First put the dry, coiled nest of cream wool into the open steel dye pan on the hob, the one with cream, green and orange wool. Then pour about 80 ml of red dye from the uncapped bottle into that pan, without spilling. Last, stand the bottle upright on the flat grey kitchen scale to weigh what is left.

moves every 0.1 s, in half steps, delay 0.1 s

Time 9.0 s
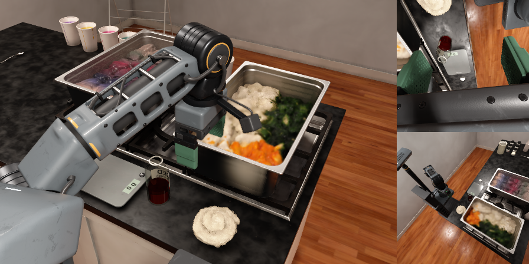C538 R501611381500600499452499412094e442595331

hold
R501506502500498500500
R503516505499496498500
R508530511500494497500
R513546518499490496500
R516564523499486496500
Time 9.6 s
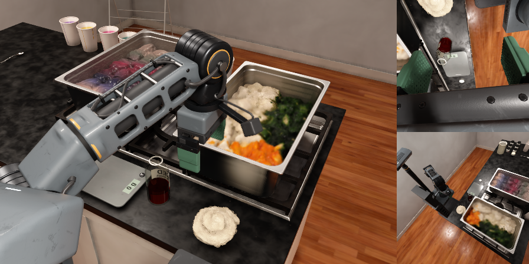C538 R503617383501600499456500410094e442595331

R519580530498482494500
R522590534499480491500
R524596534499480491500
R526598536499478491500
R526600536500478493500
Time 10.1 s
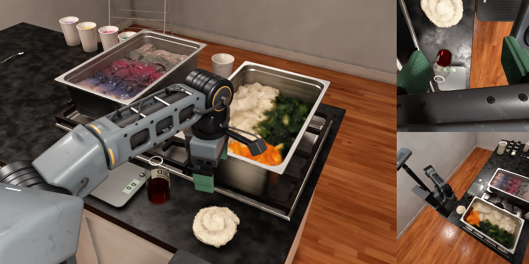C538 R509641392508600498473500404094e444595333

R524600537500478493500
R526598536499478491500
R526596536499480491500
R524594534499480491500
R522582531500482493500
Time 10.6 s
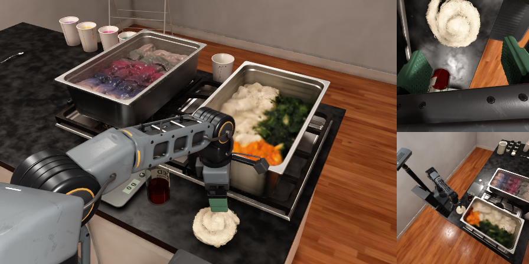C538 R515667401515599499492500400094e451596341

R517568527500484493500
R514550520501488494500
R508534511500492497500
R505520507
hold
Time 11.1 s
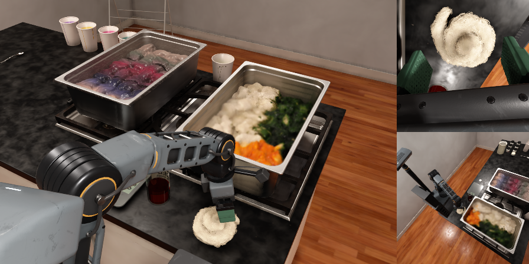C538 R518679405519598500502500400094e456598347

hold
hold
R497508500500500503500
R492520499500500507500
R484536499499500513500
R480548500500500517500
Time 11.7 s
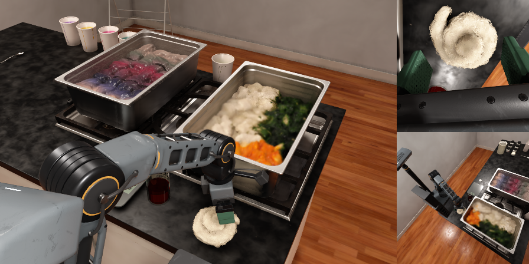C538 R517682405515599500502500400094e457599348

R480560500501500519500
R483566500500500517500
R488562501
R494556502499500506500
R497544500
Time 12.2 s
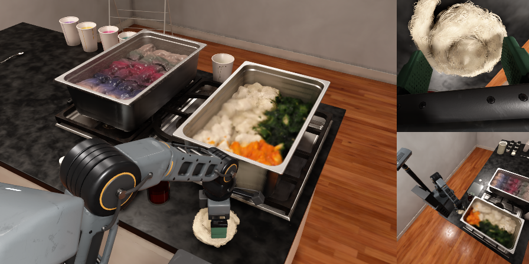C538 R513698405503600500502500400094e463602354

R499534498
R500524500
R500516500
hold
hold
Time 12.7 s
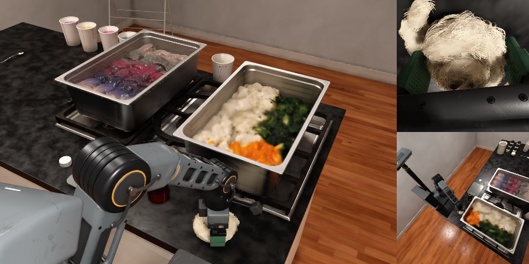C538 R513704405502600501502501400094e465603356

hold
R500504497497500500490
R500504497497500500490
R500504500497500500490
R500504500498500501490
R499504498498498501490
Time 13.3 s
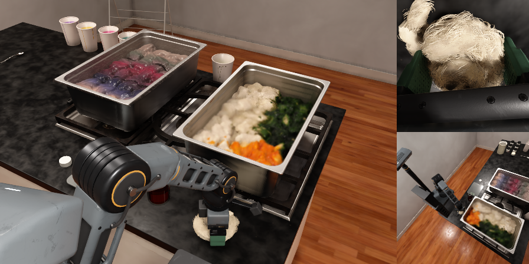C538 R513704406502600501502501400082e465603356

R500504497497498500490
R499504498497500500490
R499504498497500500490
R499506498497500500490
R500506497497500500490
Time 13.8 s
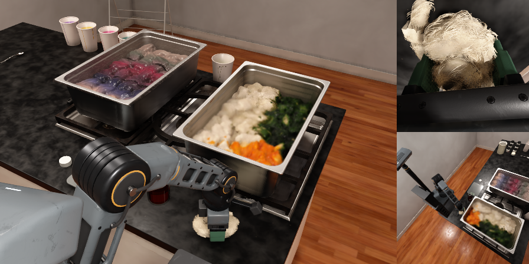C538 R513704406502600501502501400059e465603356

R500506497498500501490
R499506496498500501490
R498506497497500500490
R499506498496500501490
R499506498496500501490
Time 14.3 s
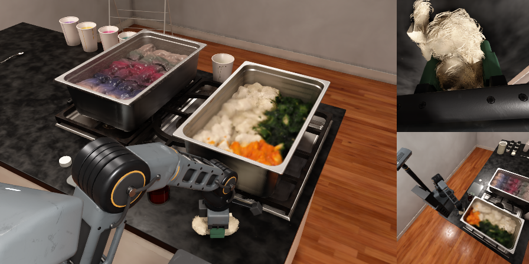C538 R513704406502600502502502400037e465603356

R500508497497500500490
R499508496497500500490
R499508496498500501490
R499508498497500502490
R499508498496500501490
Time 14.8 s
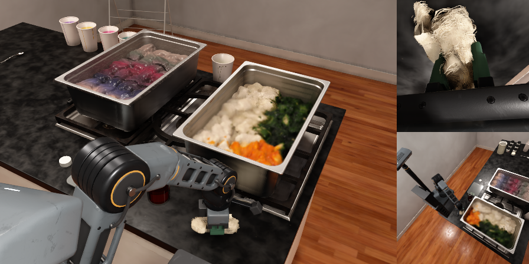C538 R513704406502600502502502400020e465603356

R499508498497500500490
R499508496498500501490
R499506496498500501491
R499498498497500500492
R499486498497500500492
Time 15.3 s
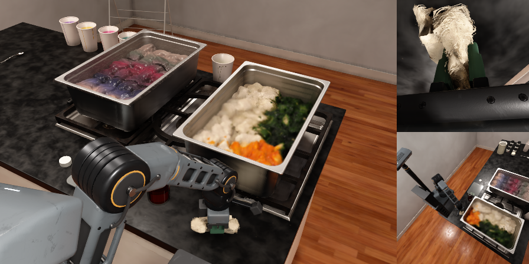C538 R513703406502600501502501400016e465603355

R499466498
R501446502500500500500
R502422503502498499500
R503406505503498498500
R505396507503500498500
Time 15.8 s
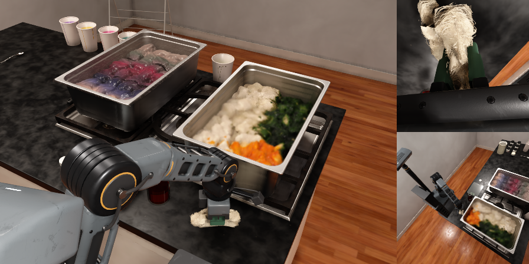C538 R513690406503600501502501400015e459600350

R504394509503500498500
R504396512504500499500
R506398515504500499500
R512402524503500498500
R518408536503500498500
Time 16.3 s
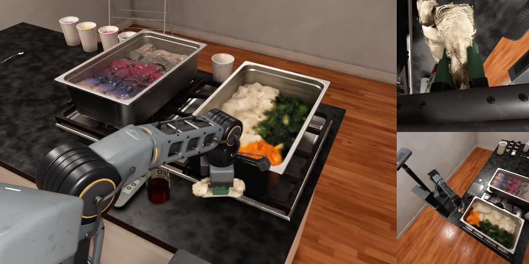C538 R515663409504600505502505400015e455598346

R525422549503500498500
R531436561503500498500
R536454575503500498500
R541472586505500497500
R545492591505500497500
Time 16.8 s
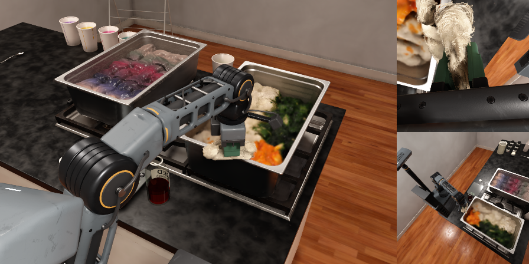C538 R522645424507600507502507400015e465604359

R547510590506500498500
R543530585506500498500
R540546580505500497500
R534560572505500497500
R530572560
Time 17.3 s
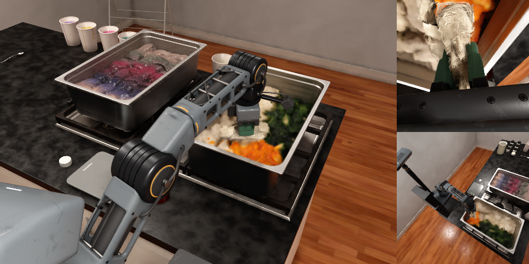C538 R533651446509599511503511401015e479623378

R524572544503500498500
R517568534503500498500
R511554522503500498500
R506542513
R502526506
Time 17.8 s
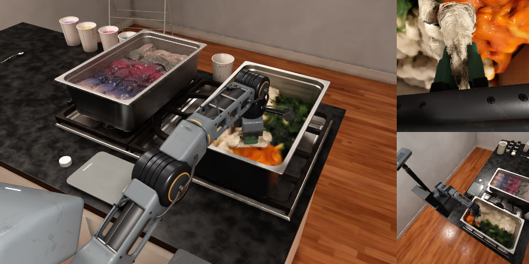C538 R538668456510599514503513401015e482631383

R500518503
hold
hold
R500504500
hold
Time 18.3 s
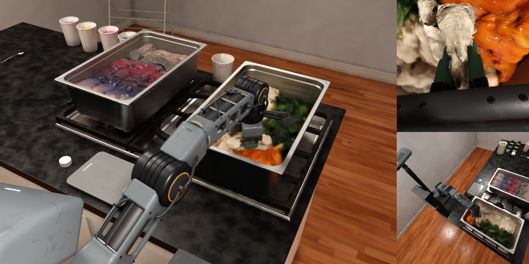C538 R538670456511598514503514401015e482631383

R500504500500500500540
R500500500500500500540
R500498500500500500540
R500498500498500501540
R500498500498500501540
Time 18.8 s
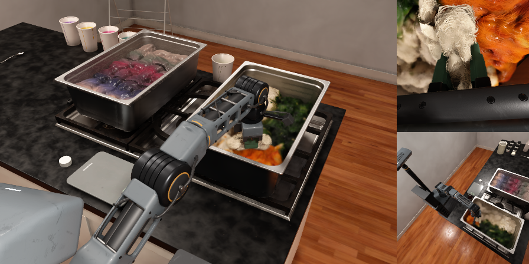C538 R538670456511598514503514401038e482631383

R500496500500500500540
R500494500500500500540
R499488498
R499482498
R493466497500500497500
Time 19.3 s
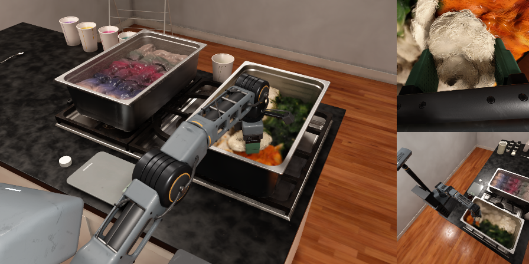C538 R538668456510599514503513401078e482632383

R487454495501500494500
R474442491499500488500
R464438487499500481500
R447442484500502476500
R433450482501502470500
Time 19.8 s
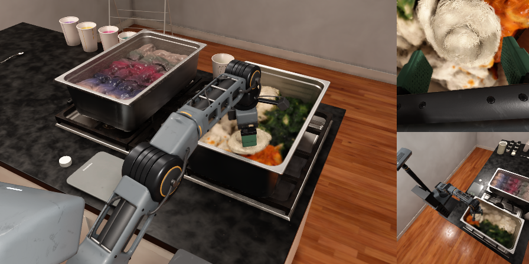C538 R532655454521597514504513401093e473619377

R423462478499500464500
R416472479499500461500
R412484477499502461500
R409494476498502462500
R408500475498502462500
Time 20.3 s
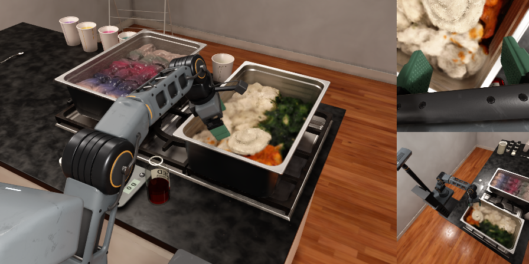C538 R511647449552585513507511401093e452602362

R408504475498502460500
R409508476498502460500
R409512479499502461500
R411516478498502462500
R412520477498502462500
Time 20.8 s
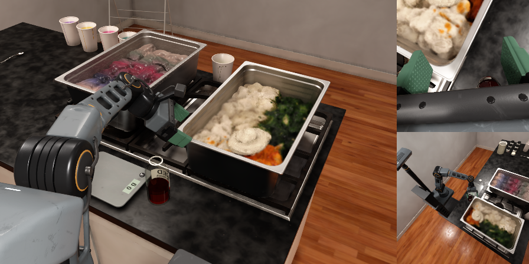C538 R487649443578561512510507401093e442598354

R412526477499502461500
R413532478499502461500
R417536480498502462500
R423536481499502464500
R431530483498502470500
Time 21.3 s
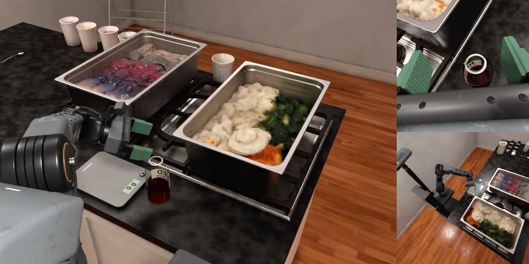C538 R464656437595530511511503401093e433601360

R444524486499502474500
R461518491499502481500
R477512495499502488500
R489506495
hold
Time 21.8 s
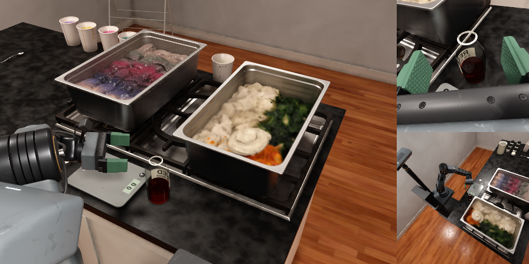C538 R452661434599512511511500401093e428604365

R500500500
hold
R501502502
R506510501
R510522500
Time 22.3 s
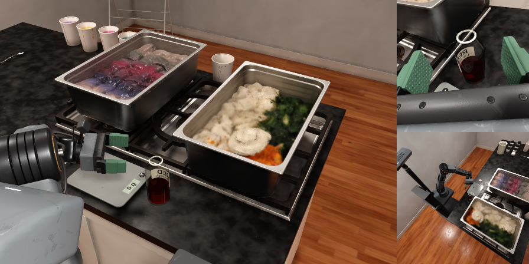C538 R452661434599512510510500401093e428604366

R518540502
R527556503
R537568503
R544572503
R547562504
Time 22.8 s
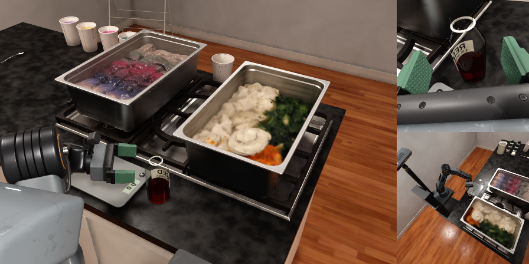C538 R459674434599512510510500401093e428609373

R548550505
R547536504
R545524505
R540512504
R531506502
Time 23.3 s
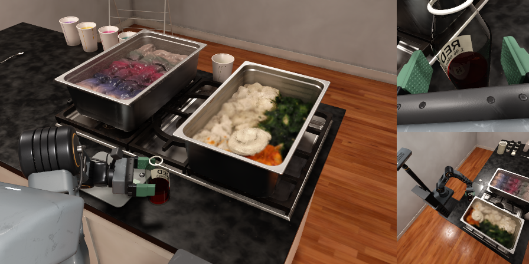C538 R472685435599512510510500401093e432612379

R521502502
R513500501
R506500501
hold
hold
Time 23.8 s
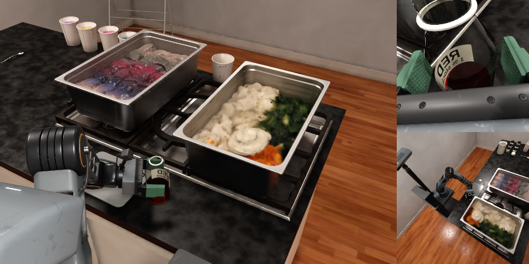C538 R476685436599513510510500401093e434612379

R500500500500500500467
hold
hold
hold
hold
hold
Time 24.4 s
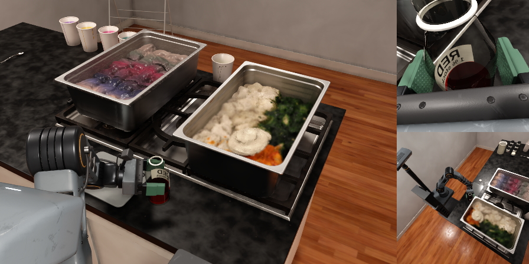C538 R476685436599513510510500401073e434612379

hold
hold
R500494500
R500484500
R500466500
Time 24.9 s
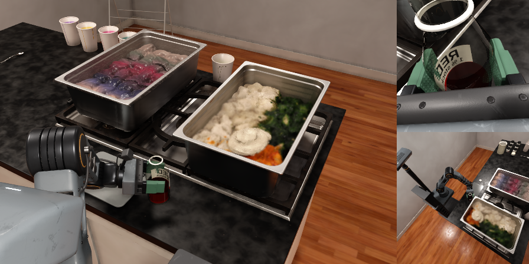C538 R476685436599513510510500401065e434611378

R503450500500498500500
R503430500500496500500
R506412501500494500500
R506398501500494500500
R507392503502492499500
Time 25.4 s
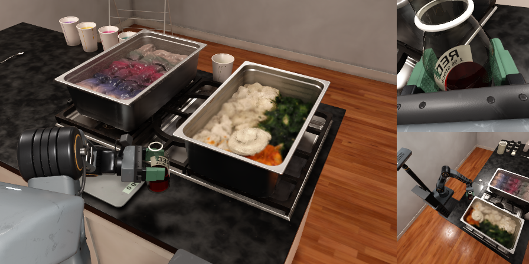C538 R477668436598513513514500401065e436603365

R508390504502492499500
R510392503500490500500
R512402504494490499500
R518414504490490497500
R525430507485488496500
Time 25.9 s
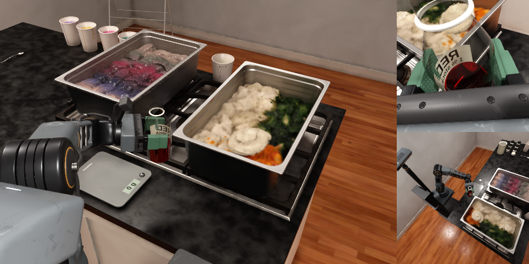C538 R479641437597513521522497402065e439597350

R533444508480486497500
R545458512475486496500
R556470517470486492500
R570482519467486492500
R581486521466486490500
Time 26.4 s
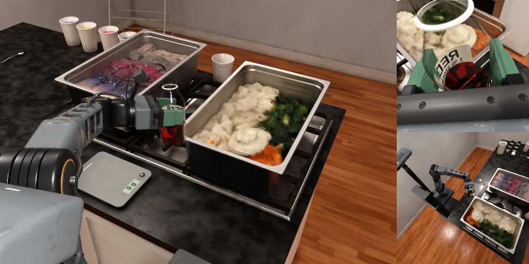C538 R491629441594515530532475409065e442596345

R591490524466488490500
R596496525466488490500
R599502525467486489500
R601506524466486487500
R599510525466486487500
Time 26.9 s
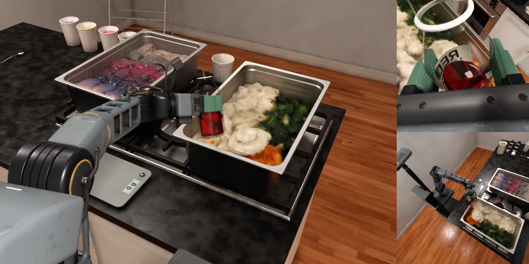C538 R515628447592516536539446425065e448598351

R600512527468486486500
R599514525468486486500
R601514524468486483500
R599516525468488483500
R599518525468488483500
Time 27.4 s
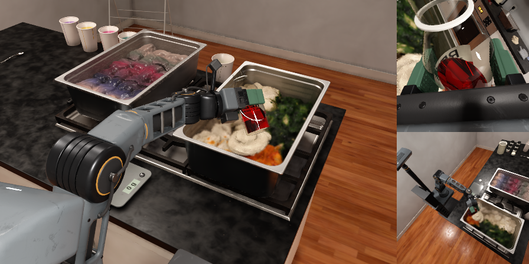C538 R542631454589515543537422450065e459603361

R593524524470488482500
R588530523470486482500
R576534520474488484500
R560534516478490486500
R543532511485492489500
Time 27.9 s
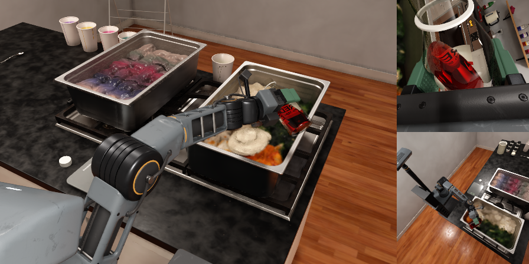C538 R565638459586514548529407476065e472613370

R527526507490496493500
R514516502495498496500
R504506502
R500500500499500498500
hold
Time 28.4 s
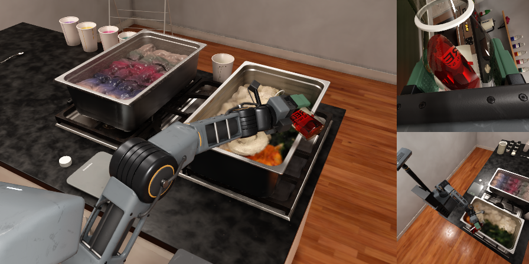C538 R570642461585513550525405483065e475616372

hold
hold
R499498498495500496500
R499496498490500493500
R500492500485500489500
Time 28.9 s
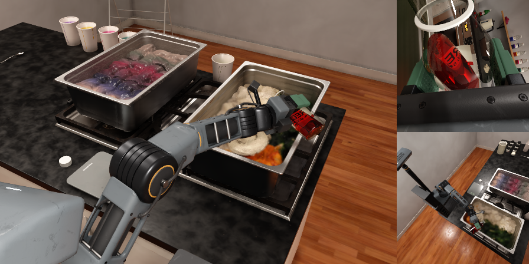C538 R570642461586513550523404485065e475616372

R498492501482500488500
R498494501482500488500
R498494501485500489500
R500494500487500489500
R500496500490500493500
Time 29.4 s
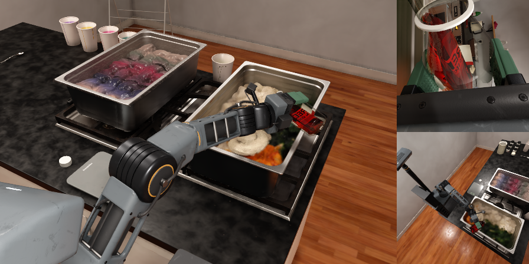C538 R570641461587511548513401500065e475616372

R499496498493500493500
R500498500494500495500
R498498501495500496500
R498498501496500498500
hold
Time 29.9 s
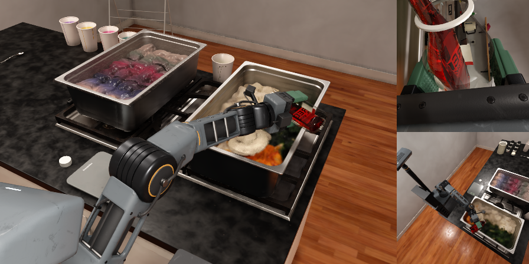C538 R570640461587510548508401506065e474616372

R499498498498500497500
R500498500496500498500
R500498500
R500498500499500498500
R499498498498500497500
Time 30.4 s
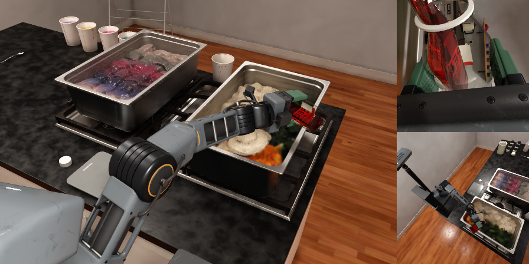C538 R570640461587510547507401508065e474616372

hold
R500498500
R500498500497500500500
hold
R498498501499500498500
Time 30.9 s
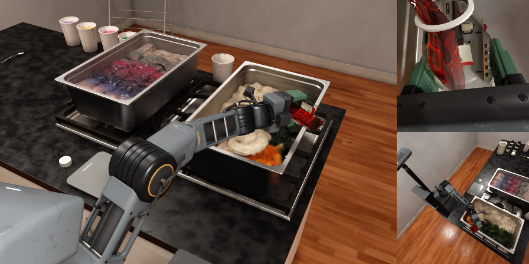C538 R570640461588510547506401510065e474616372

R498498501499500498500
hold
hold
R500498500499500498500
hold
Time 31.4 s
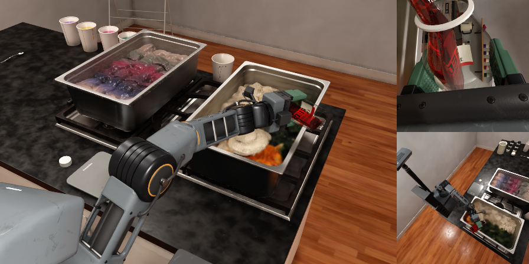C538 R569640461588510547505401511065e474616373

hold
hold
hold
hold
hold
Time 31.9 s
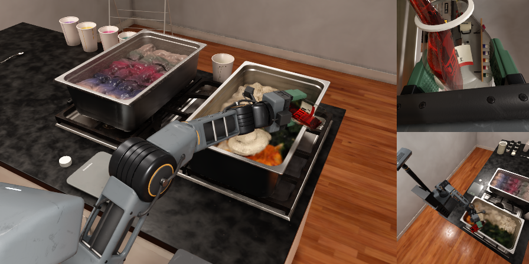C538 R569640461588509547504401512065e474616373

R499500498
R499502498504500502500
R502502499509500506500
R502504499514500510500
R500504497519500513500
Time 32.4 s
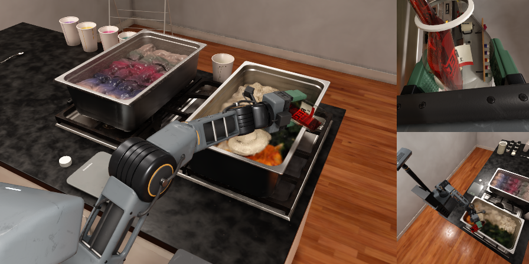C538 R570640461587510548507401507065e475616372

R498504497526500519500
R493502497528500522500
R482490498528500522500
R464476498529500521500
R440466499528500519500
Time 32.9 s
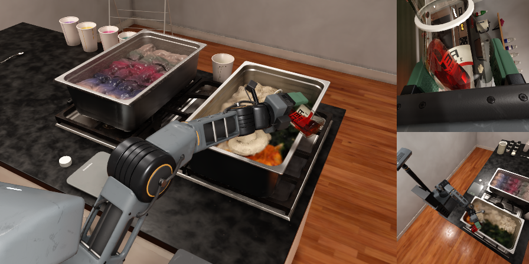C538 R567639461586513550524404484065e472613370

R421464500527502520500
R406468498526502519500
R397474497526502519500
R391480499526502519500
R390484500527502520500
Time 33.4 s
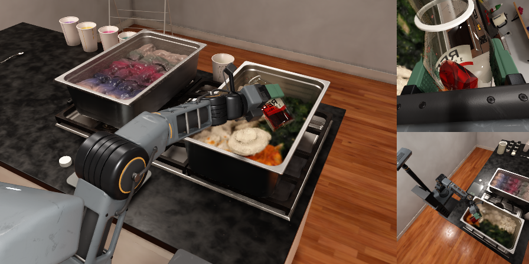C538 R544632460584516552540417461065e459604362

R390488500527502517500
R390490497527502517500
R388492498526502519500
R388492498526500519500
R388492498527502517500
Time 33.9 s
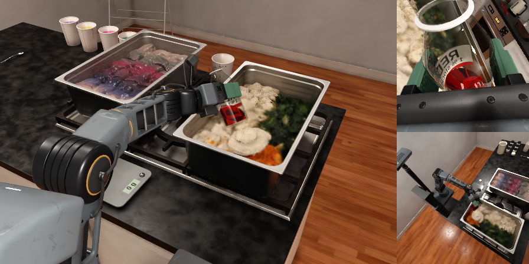C538 R515629460582517555551437442065e448599353

R390494500527502517500
R390498500527502517500
R391502499527502517500
R391512499528502519500
R392520501527502517500
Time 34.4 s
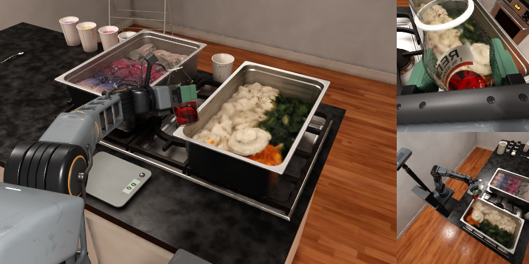C538 R486628459581516557558463428065e441597349

R400536500527502517500
R404550500527502517500
R411564499526502516500
R415572501522502514500
R420576501517502510500
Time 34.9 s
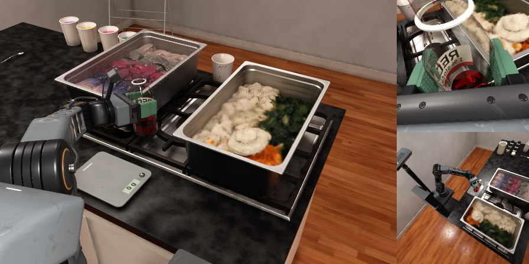C538 R461640459579514559561491421065e436599354

R421576500510500507500
R420578498505500504500
R421578500501502502500
R427576501
R436574499500502500500
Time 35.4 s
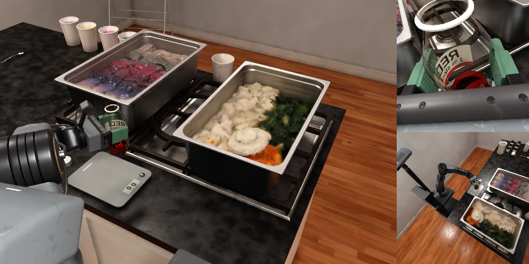C538 R440660458580513559560500420065e426605366

R450570499
R466564500
R483552500
R494542499
R497530500
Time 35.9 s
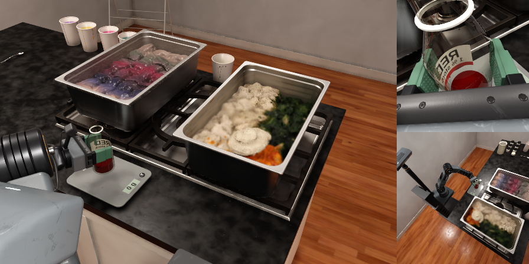C538 R430677458580513559559500419065e419612374

R500520500
R500510500
R500506500
R500504500
hold
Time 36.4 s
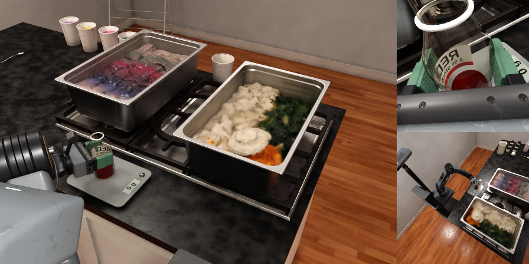C538 R430681458580513559559500419065e418614376

hold
R500500500500500500529
hold
hold
hold
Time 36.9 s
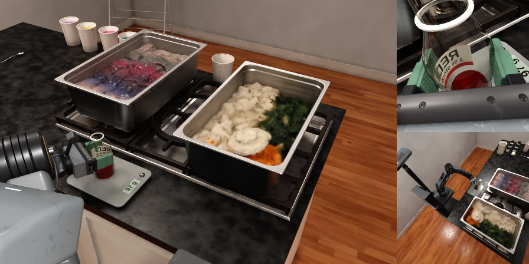C538 R430681458580513559559500419065e418614376

hold
hold
hold
hold
R496500498
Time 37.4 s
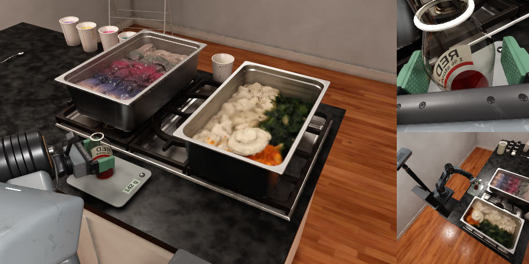C538 R430681458580513559559500419094e418614376

R490498493
R480496485
R468492476
R458484469
R449472463
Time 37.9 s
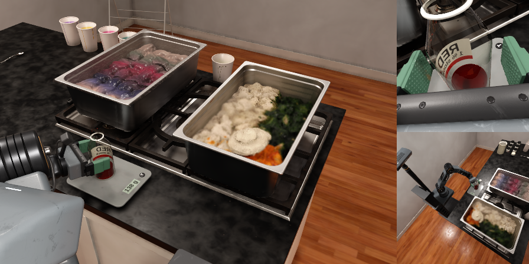C538 R425680454580513559559500420094e415613373

R449454463
R454434464
R465424471
R473422480
R481436487
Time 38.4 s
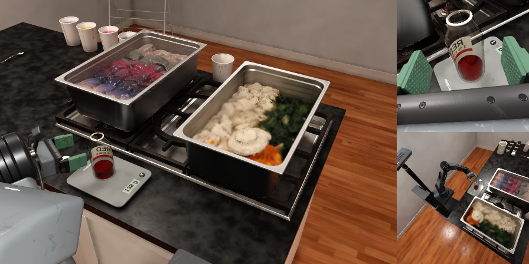C538 R414665446580513559559500420094e416606362

R489454491
R495474496
R497488500
hold
R500500500
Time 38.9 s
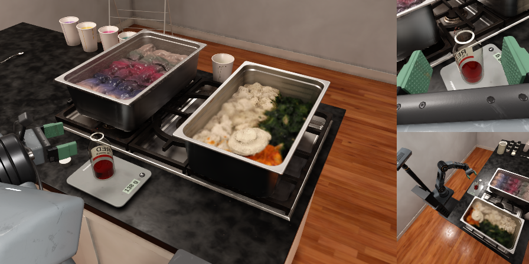C538 R411656444580513559559500419094e417604359

hold
hold
hold
hold
hold
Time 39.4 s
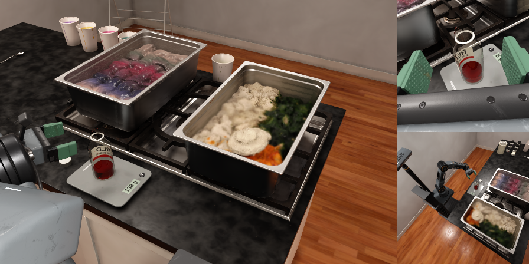C538 R411656444580512559559500419094e417604359

hold
hold
hold
hold
hold
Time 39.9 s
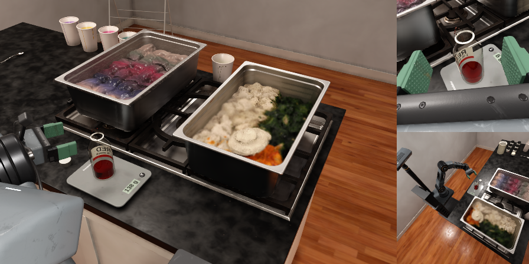C538 R411656444580512559559500419094e417604359

hold
hold
hold
hold
hold
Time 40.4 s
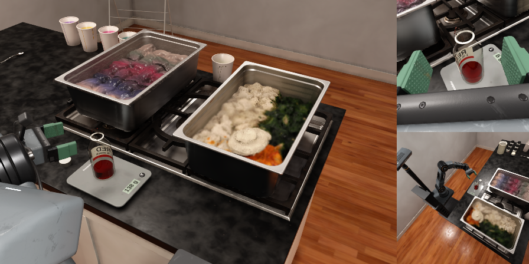C538 R411656444580512559559500419094e417604359

done
